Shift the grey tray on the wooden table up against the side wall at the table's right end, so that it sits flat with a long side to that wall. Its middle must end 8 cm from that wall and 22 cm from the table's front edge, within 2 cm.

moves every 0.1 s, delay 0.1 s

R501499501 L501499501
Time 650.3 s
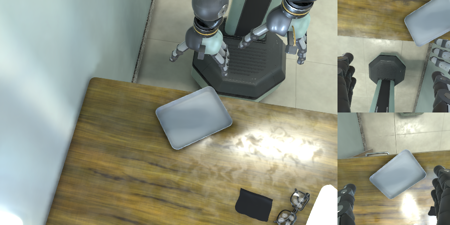C568 R521682367500600500599500484126t500425645i523574647m500574647r477574647e489588431 L565665366499600500401499516126t500576645i523426647m500426647r477426647e631576402

R505500499500497501500t500503500i500496500m500496500r500496500 L505499501
R511501495501493501500t500507500i500493500m500493500r500493500 L511499500
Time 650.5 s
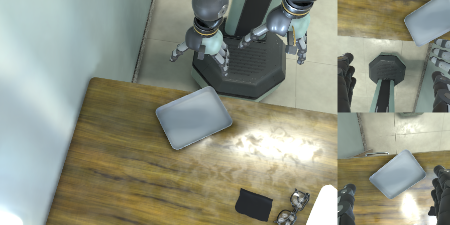C568 R521682367500600501599500485126t500425645i523574647m500574647r477574647e489588430 L565665366500600500401500516126t500576645i523426647m500426647r477426647e631576402

R519505490502489502500t500510500i500490500m500490500r500490500 L520499498
R525510485502485503500t500511500i500490500m500490500r500490500 L529499496
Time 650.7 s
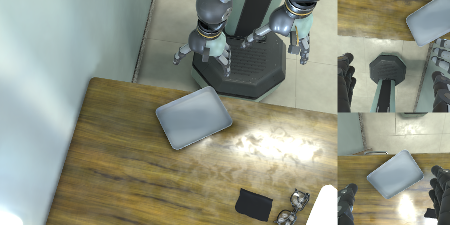C568 R524683366499600502600501491121t500429645i523568647m500568647r477568647e491588429 L568665365500600500401500516126t500576645i523426647m500426647r477426647e633575401

R528517484502483503500t500509499i500490499m500490499r500490499 L537499495
R528523484502482504500t500507500i500489500m500489500r500489500 L542499494
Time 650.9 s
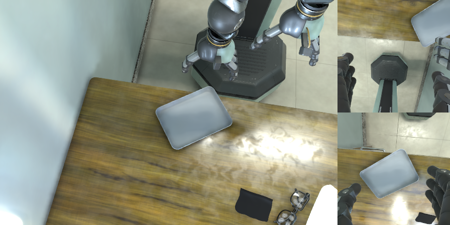C568 R529686362497600503600503504109t500436646i523562647m500562647r477562647e498588424 L575664364499600500401499516126t500576645i523426647m500426647r477426647e638574400

R527529485501482504500t500506500i500489500m500489500r500489500 L544500495
R527536485501483503500t500506500i500489500m500489500r500489500 L544500495
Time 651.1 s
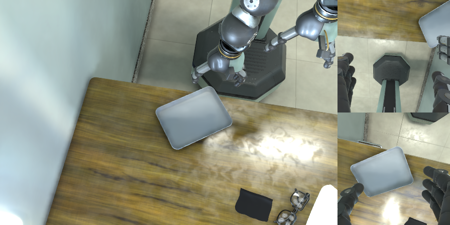C568 R535692358493600504598506518099t500439645i523555647m500555647r477555647e506591418 L584665363499600500401499516126t500576645i523426647m500426647r477426647e646573399

R524541486501485503500t500507500i500489500m500489500r500489500 L541499495
R520545488500487503500t500508500i500489500m500489500r500489500 L537498495
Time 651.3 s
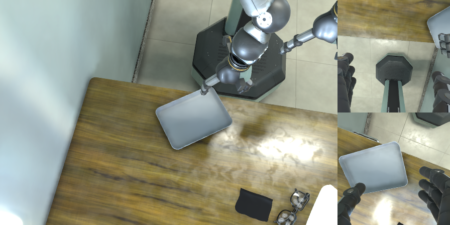C568 R541701355491599505595508530089t500443646i523549647m500549647r477549647e514596413 L593665361499600500401499516126t500576645i523426647m500426647r477426647e655573398

R515543492499490502500t500509499i500488500m500488500r500488500e526536489 L529499496
R510538495499493502500t500509499i500488500m500488500r500488500e518538492 L519500498
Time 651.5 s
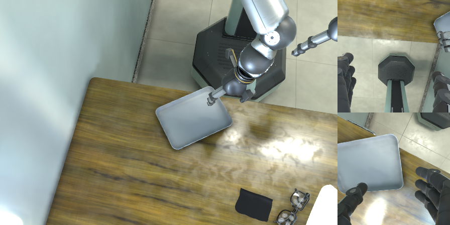C568 R545711352488599504592509538079t500446646i523543647m500543647r477543647e522603410 L601664360499600500401499516126t500576645i523426647m500426647r477426647e662572399

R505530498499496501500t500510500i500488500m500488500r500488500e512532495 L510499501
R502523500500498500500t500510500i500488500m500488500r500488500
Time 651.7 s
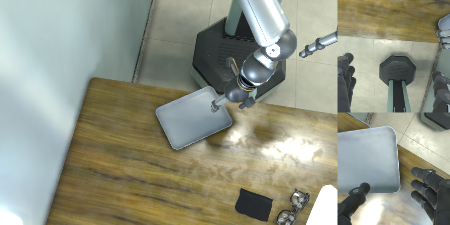C568 R547719351487599504590510542067t500451645i523536647m500536647r477536647e526611408 L605665359499600500401499516126t500576645i523426647m500426647r477426647e665572399

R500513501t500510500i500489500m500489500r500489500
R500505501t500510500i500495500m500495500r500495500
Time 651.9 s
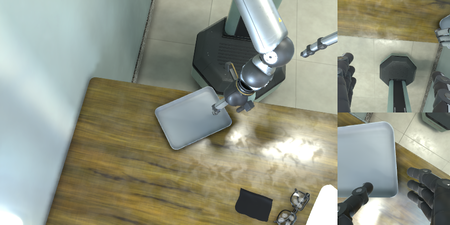C568 R547723351487599504590510543055t500457645i523529647m500529647r477529647e528616408 L605665359499600500401499516126t500576645i523426647m500426647r477426647e667572399

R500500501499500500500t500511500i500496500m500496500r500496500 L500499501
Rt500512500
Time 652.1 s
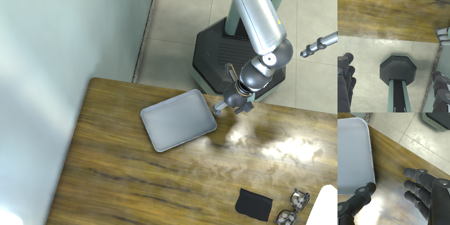C568 R547724351487599504590510543046t500462645i523525647m500525647r477525647e528617408 L605665359499600500401499516126t500576645i523426647m500426647r477426647e666572399

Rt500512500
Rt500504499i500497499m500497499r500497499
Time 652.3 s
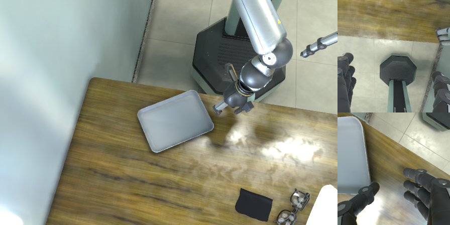C568 R547724351487599503590510543038t500468645i523524647m500524647r477524647e528617408 L605665359499600500401499516126t500576645i523426647m500426647r477426647e666572399

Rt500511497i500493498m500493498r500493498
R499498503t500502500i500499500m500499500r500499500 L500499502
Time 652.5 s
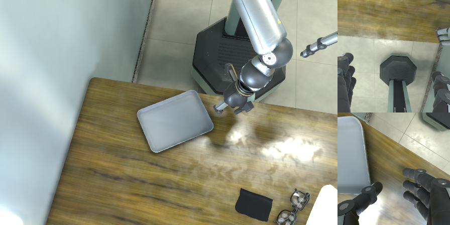C568 R547724351487599503590510543033t500472645i523523646m500523646r477523646e528617408 L605665359499600500401499516126t500576645i523426647m500426647r477426647e666572399

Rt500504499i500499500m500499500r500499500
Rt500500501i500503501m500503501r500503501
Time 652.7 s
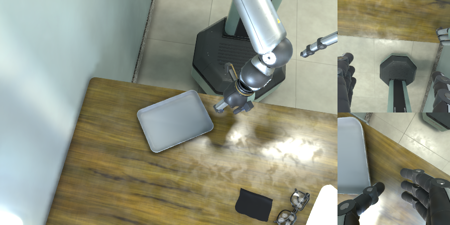C568 R547724351487599503589510543027t500476644i523520646m500520646r477520646e528616408 L605665359499600500401499516126t500576645i523426647m500426647r477426647e666572399

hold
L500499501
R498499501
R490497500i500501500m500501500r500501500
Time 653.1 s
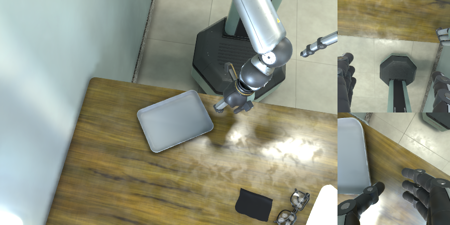C568 R547724351487599503590510543029t500476645i523522647m500522647r477522647e527616408 L605664359499600500401499516126t500576645i523426647m500426647r477426647e666572399

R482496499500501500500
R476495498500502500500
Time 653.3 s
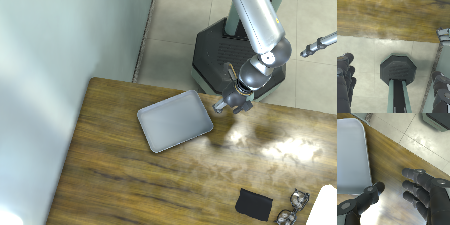C568 R545723351487599503590510543029t500476645i523522647m500522647r477522647e526616408 L605664359499600500401499516126t500576645i523426647m500426647r477426647e666572399

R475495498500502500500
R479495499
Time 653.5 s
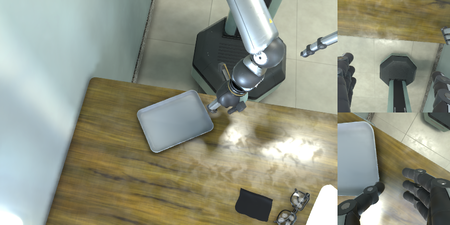C568 R540723350487599504590510542030t500476645i523523647m500523647r477523647e524616408 L605664359499600500401499516126t500576645i523426647m500426647r477426647e666572399

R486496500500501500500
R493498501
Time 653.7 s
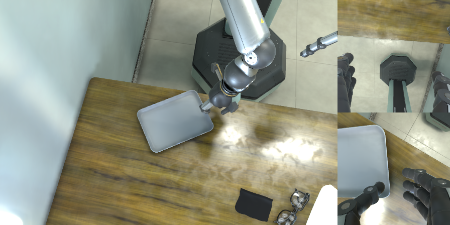C568 R535722349487599504591510541030t500476645i523523647m500523647r477523647e521615409 L605664359499600500401499516126t500576645i523426647m500426647r477426647e666572399

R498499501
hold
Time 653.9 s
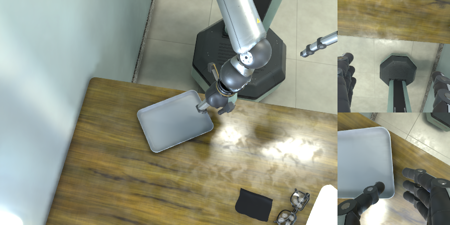C568 R534721349487599504591510540030t500476645i523523647m500523647r477523647e520615409 L605664359499600500401499516126t500576645i523426647m500426647r477426647e666572399

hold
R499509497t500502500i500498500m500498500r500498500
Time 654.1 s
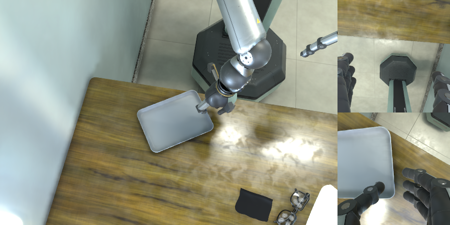C568 R534721349487599504591510540030t500476645i523523647m500523647r477523647e521615409 L605664359499600500401499516126t500576645i523426647m500426647r477426647e666572399

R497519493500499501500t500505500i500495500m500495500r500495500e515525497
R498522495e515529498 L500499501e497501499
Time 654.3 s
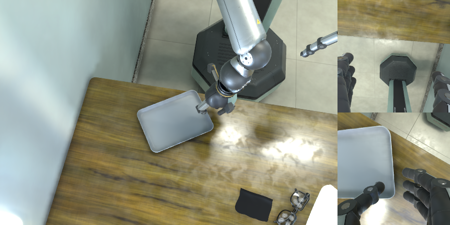C568 R533723348487599504591510540029t500476645i523523647m500523647r477523647e522616409 L605664359499600500401499516126t500576645i523426647m500426647r477426647e666572399

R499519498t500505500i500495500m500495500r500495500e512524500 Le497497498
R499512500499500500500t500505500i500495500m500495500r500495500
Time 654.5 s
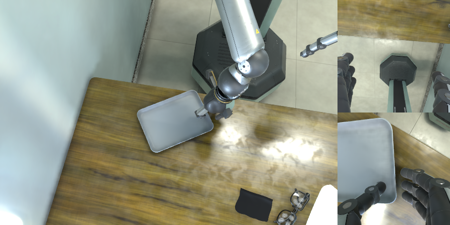C568 R533728347487599504590510541023t500479645i523520647m500520647r477520647e525623408 L605665359500600500401500516126t500576645i523426647m500426647r477426647e666573400

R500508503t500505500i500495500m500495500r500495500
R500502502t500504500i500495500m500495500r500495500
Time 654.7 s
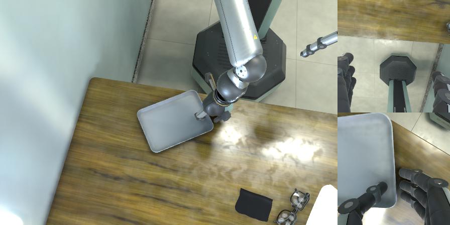C568 R533732347487599504590510541019t500481645i523517647m500517647r477517647e526626409 L605664359499600500401499516126t500576645i523426647m500426647r477426647e666571399

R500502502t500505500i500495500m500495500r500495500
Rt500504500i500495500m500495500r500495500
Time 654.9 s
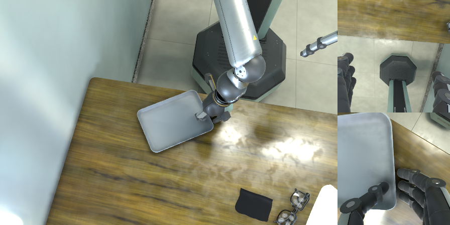C568 R533732347487599504590511541013t500484645i523514647m500514647r477514647e526626409 L605664359499600500401499516126t500576645i523426647m500426647r477426647e666571399

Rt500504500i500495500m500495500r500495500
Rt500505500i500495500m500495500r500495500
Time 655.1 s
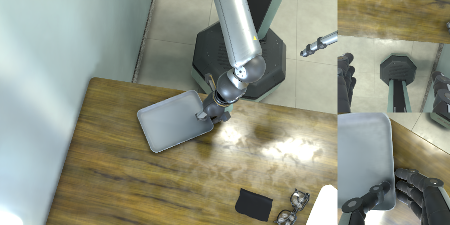C568 R533733347487599503590511541008t500486645i523512647m500512647r477511646e526626409 L605664359499600500401499516126t500576645i523426647m500426647r477426647e666571399

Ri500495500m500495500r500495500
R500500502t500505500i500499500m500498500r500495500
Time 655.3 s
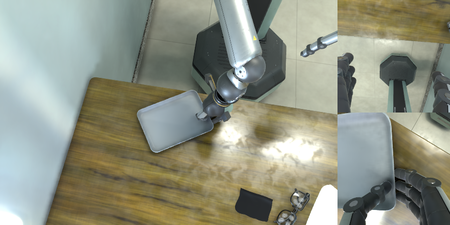C568 R533733347487599503590511541004t500488645i523509647m500509647r477509646e526626409 L605664359499600500401499516126t500576645i523426647m500426647r477426647e666571399

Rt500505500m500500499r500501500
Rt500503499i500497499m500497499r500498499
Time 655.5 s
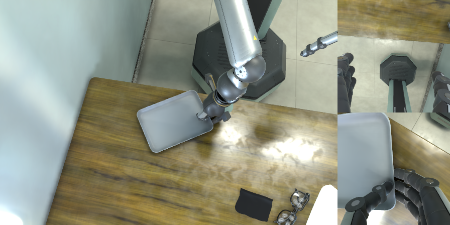C568 R533733347487599503590511541001t500490645i523509647m500508647r477507647e526626409 L605664359499600500401499516126t500576645i523426647m500426647r477426647e666571399

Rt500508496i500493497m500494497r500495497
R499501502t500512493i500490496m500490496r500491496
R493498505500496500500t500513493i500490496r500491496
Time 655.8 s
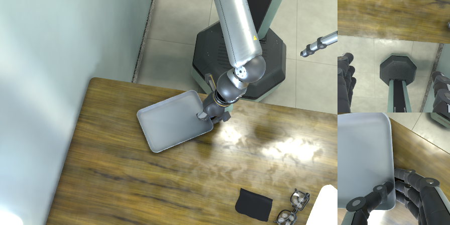C568 R533733347486599503590511541000t500491645i523508647m500508647r477507647e526626409 L605664359499600500401499516126t500576645i523426647m500426647r477426647e666571399

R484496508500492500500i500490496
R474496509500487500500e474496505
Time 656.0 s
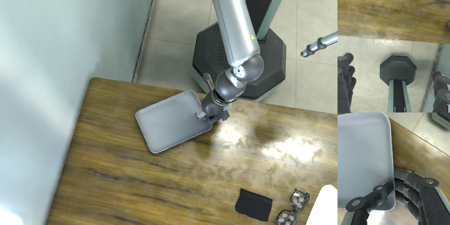C568 R531732347486599503589511545000t500491644i523507647m500507646r477506646e524626409 L605664359499600500401499516126t500576645i523426647m500426647r477426647e666572399

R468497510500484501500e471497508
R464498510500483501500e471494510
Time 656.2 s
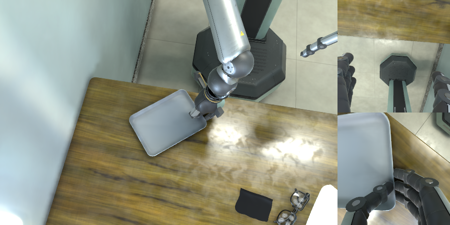C568 R524732349486599501583512554000t500491644i523507647m500507646r477506646e518624410 L605664359499600500401499516126t500576645i523426647m500426647r477426647e666571399

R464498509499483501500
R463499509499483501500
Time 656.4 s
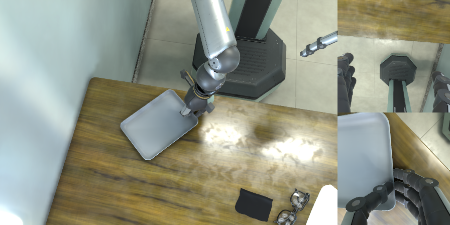C568 R516732351485599499575512564000t500491644i523507647m500507646r477506646e511622413 L605664359499600500401499516126t500576645i523426647m500426647r477426647e666571399

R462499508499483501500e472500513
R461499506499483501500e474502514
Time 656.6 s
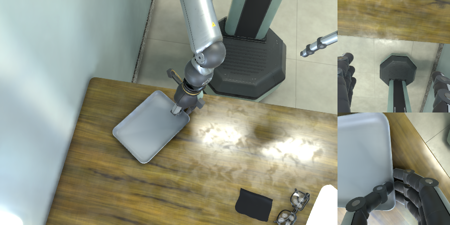C568 R508732352485599496566513574000t500491644i523507647m500507646r477506646e504620415 L605664359499600500401499516126t500576645i523426647m500426647r477426647e666571399

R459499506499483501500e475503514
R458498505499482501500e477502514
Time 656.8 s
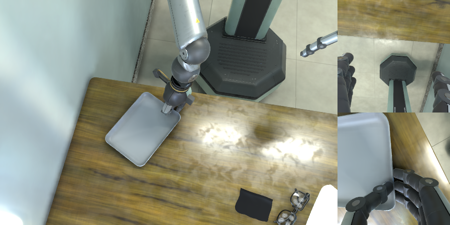C568 R499732353485599493556514582000t500491644i523507647m500507646r477506646e498620419 L605664359499600500401499516126t500576645i523426647m500426647r477426647e666571399

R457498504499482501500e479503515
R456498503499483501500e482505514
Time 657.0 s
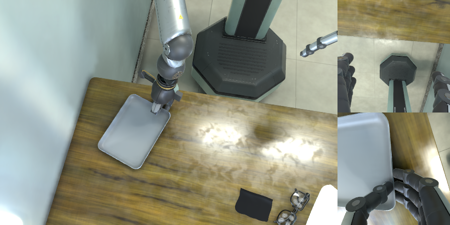C568 R490732354485599491544515588000t500491644i523507647m500507646r477506646e492620423 L605664359499600500401499516126t500576645i523426647m500426647r477426647e666571399

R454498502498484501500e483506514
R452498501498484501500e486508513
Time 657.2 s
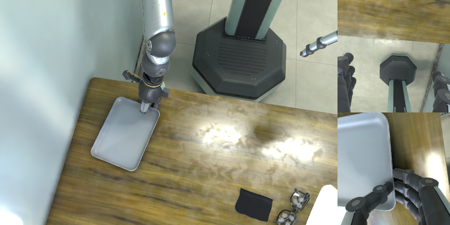C568 R480732354486598488533516593000t500491644i523506647m500506646r477506646e487621426 L605664359499600500401499516126t500576645i523426647m500426647r477426647e666572399

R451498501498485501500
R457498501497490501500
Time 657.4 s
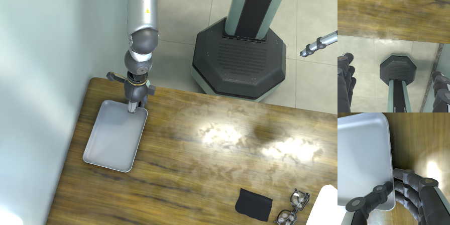C568 R469732354488598485521517596000t500491644i523506647m500506646r477506646e483622429 L605664359499600500401500516126t500576645i523426647m500426647r477426647e666572399

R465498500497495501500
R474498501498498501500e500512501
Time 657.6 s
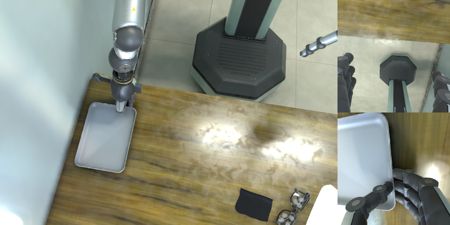C568 R460732354489598482515519597000t500491644i523506647m500506646r477506646e481623432 L605664359500600500401500516126t500576645i523426647m500426647r477426647e666572400

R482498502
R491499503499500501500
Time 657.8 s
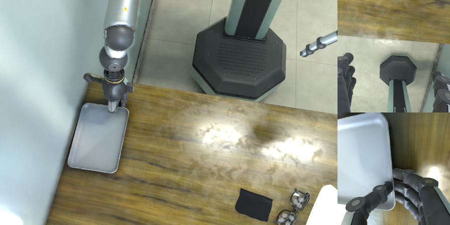C568 R455732354489598481514520597000t500491644i523506647m500506646r477506646e481625432 L605664359499600500401500516126t500576645i523426647m500426647r477426647e666571399

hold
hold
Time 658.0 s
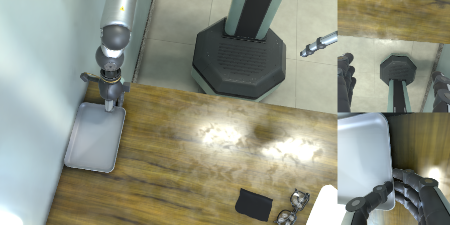C568 R453732354488597481514521597000t500491644i523506647m500506646r477506646e480626433 L605664359500600500401500516126t500576645i523426647m500426647r477426647e666571399

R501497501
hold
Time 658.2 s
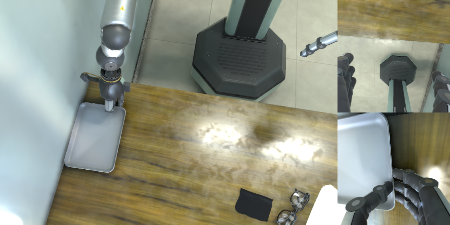C568 R453732354488597481514521597000t500491644i523506647m500506646r477506646e480626433 L605664359500600500401500516126t500576645i523426647m500426647r477426647e666571399

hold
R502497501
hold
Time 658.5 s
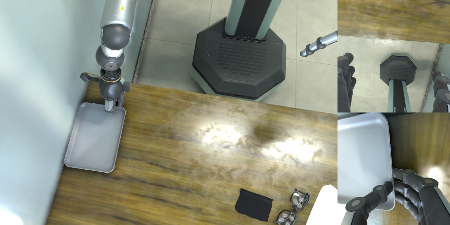C568 R453732354488597481514521597000t500491644i523506647m500506646r477506646e480625433 L605664359500600500401500516126t500576645i523426647m500426647r477426647e666571399

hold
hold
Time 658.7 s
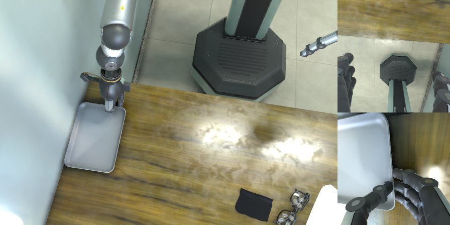C568 R453731354488597481514521597000t500491644i523506647m500506646r477506646e480625433 L605664359500600500401500516126t500576645i523426647m500426647r477426647e666571399

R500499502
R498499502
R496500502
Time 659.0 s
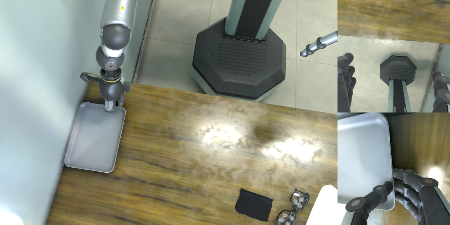C568 R453732354488597481514521597000t500491644i523506647m500506646r477506646e480625433 L605664359500600500401500516126t500576645i523426647m500426647r477426647e666571399

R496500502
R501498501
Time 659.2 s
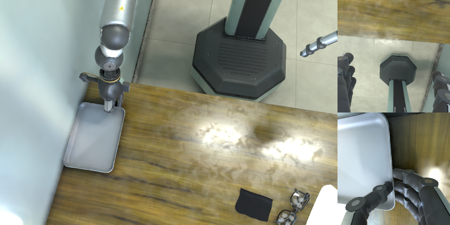C568 R452732354489597480514521597000t500491644i523506647m500506646r477506646e480626433 L605664359499600500401500516126t500576645i523426647m500426647r477426647e666571399

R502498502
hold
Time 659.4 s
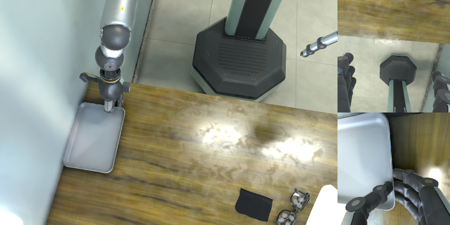C568 R453732354488597480514521597000t500491644i523506647m500506646r477506646e480626433 L605664359499600500401499516126t500576645i523426647m500426647r477426647e666571399

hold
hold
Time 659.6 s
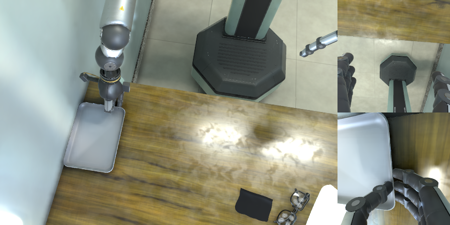C568 R453732354488597480514521597000t500491644i523506647m500506646r477506646e480626433 L604664359500600500401500516126t500576645i523426647m500426647r477426647e666571399

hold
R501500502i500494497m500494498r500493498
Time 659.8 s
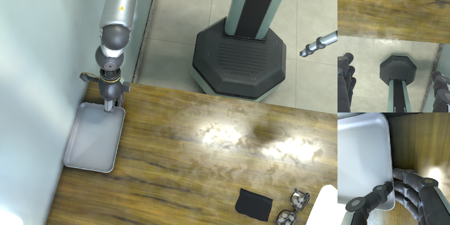C568 R453732354488597481514521597000t500491644i523506647m500506646r477506646e480626433 L605664359500600500401500516126t500576645i523426647m500426647r477426647e666571399

Rt500506498i500497499m500497499r500497499
Rt500499500i500501500m500501500r500500499
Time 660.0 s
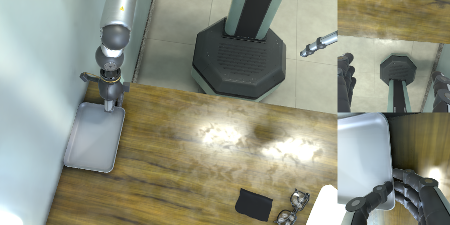C568 R453732354488597481514521597000t500491644i523506647m500506646r477506646e480626433 L605664359499600500401500516126t500576645i523426647m500426647r477426647e666571399

R501497501r500500499
R501495501r500501500
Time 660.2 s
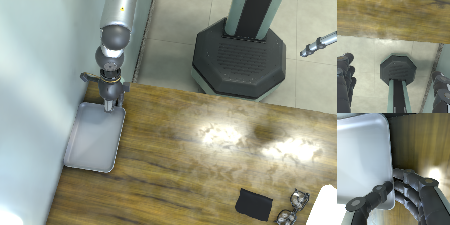C568 R453732354488597481514521597000t500489645i523507647m500507647r477507646e480626433 L605664359500600500401500516126t500576645i523426647m500426647r477426647e666571399

R501491501t500499500i500501500m500501500r500501500
R502481502t500498500i500502500m500502500r500502500
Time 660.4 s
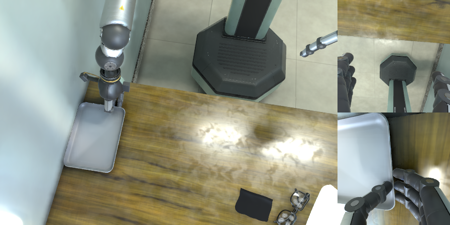C568 R453731354488597481514521597001t500489645i523508647m500508647r477508646e480626433 L605664359500600500401500516126t500576645i523426647m500426647r477426647e666571399

R506471502t500494500i500507500m500506500r500506500
R515462505t500491500i500510500m500510500r500510500
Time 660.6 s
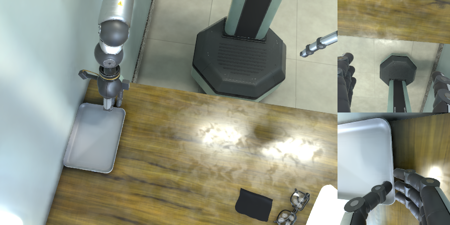C568 R453727354488597480514521597003t500488645i523509647m500509647r477508646e479623434 L605664359500600500401500516126t500576645i523426647m500426647r477426647e666571399

R524458508t500488500i500512500m500512500r500512501
R530463510t500487500i500513500m500513500r500513501
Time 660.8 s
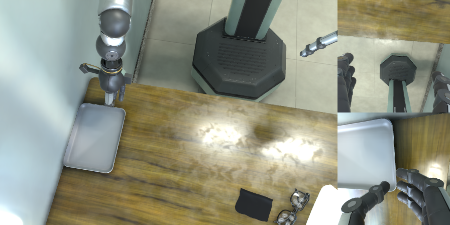C568 R456718355488597480514522597014t500483645i523515647m500514647r477514646e476618437 L605664359500600500401500516126t500576645i523426647m500426647r477426647e666571399

R531472510501500499500t500487500i500513500m500513500r500513500
R524482508t500489500i500511500m500511500r500511500
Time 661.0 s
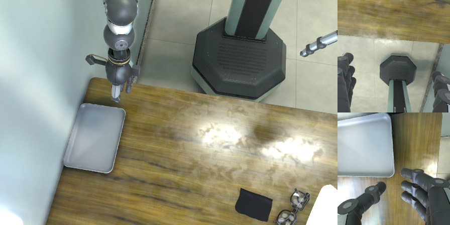C568 R463711358488597480513522597028t500476645i523522647m500522647r477521647e473612441 L605664360499600500401500516126t500576645i523426647m500426647r477426647e666571399

R516489505t500493500
R509495503r500504500
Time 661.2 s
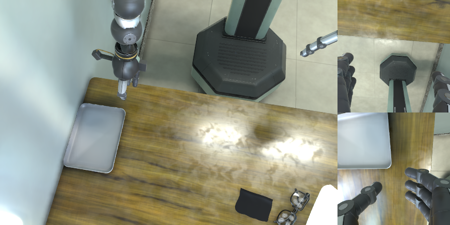C568 R467707359488597480514521597041t500470645i523529647m500528647r477528647e472610442 L605664359499600500401500516126t500576645i523426647m500426647r477426647e666571399

hold
hold
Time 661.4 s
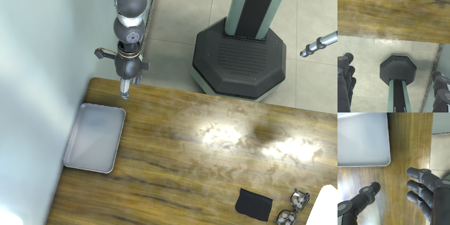C568 R469707359488597481514521597045t500468645i523531647m500530647r477530647e471609443 L605664359500600500401500516126t500576645i523426647m500426647r477426647e666571399

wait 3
R502500501
hold
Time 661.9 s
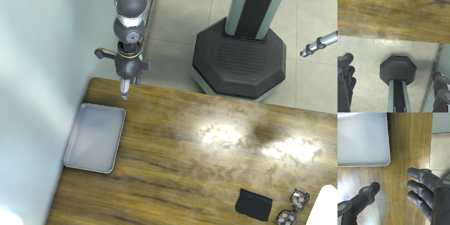C568 R469707359488597481514521597046t500467645i523531647m500531647r477531647e472609443 L605664359500600500401500516126t500576645i523426647m500426647r477426647e666571399

hold
hold
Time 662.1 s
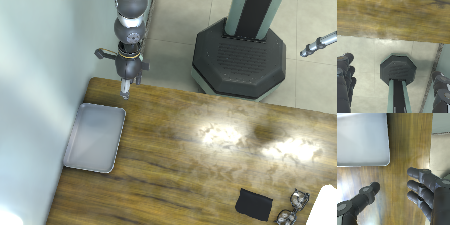C568 R469707359488597481514521597046t500467645i523531647m500531647r477531647e472610443 L605664359500600500401500516126t500576645i523426647m500426647r477426647e666571399

hold
hold
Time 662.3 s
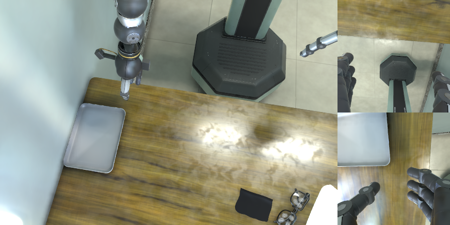C568 R469707359488597481514521597046t500467645i523531647m500531647r477531647e472610443 L605664359500600500401500516126t500576645i523426647m500426647r477426647e666571399

hold
hold
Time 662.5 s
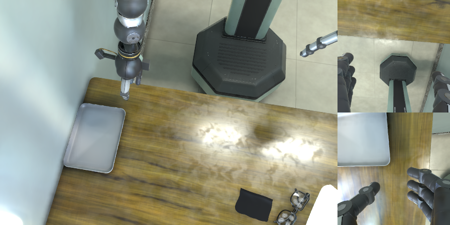C568 R469707359488597481514521597046t500467645i523531647m500531647r477531647e472610443 L605664359500600500401500516126t500576645i523426647m500426647r477426647e666571399

hold
R501499501
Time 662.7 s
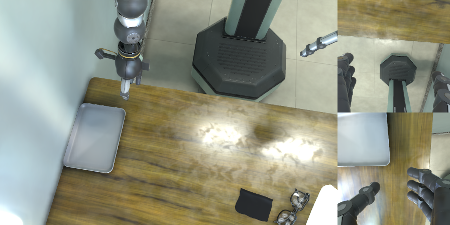C568 R469707359488597481514521597046t500467645i523531647m500531647r477531647e472610443 L605664359500600500401500516126t500576645i523426647m500426647r477426647e666571399

done
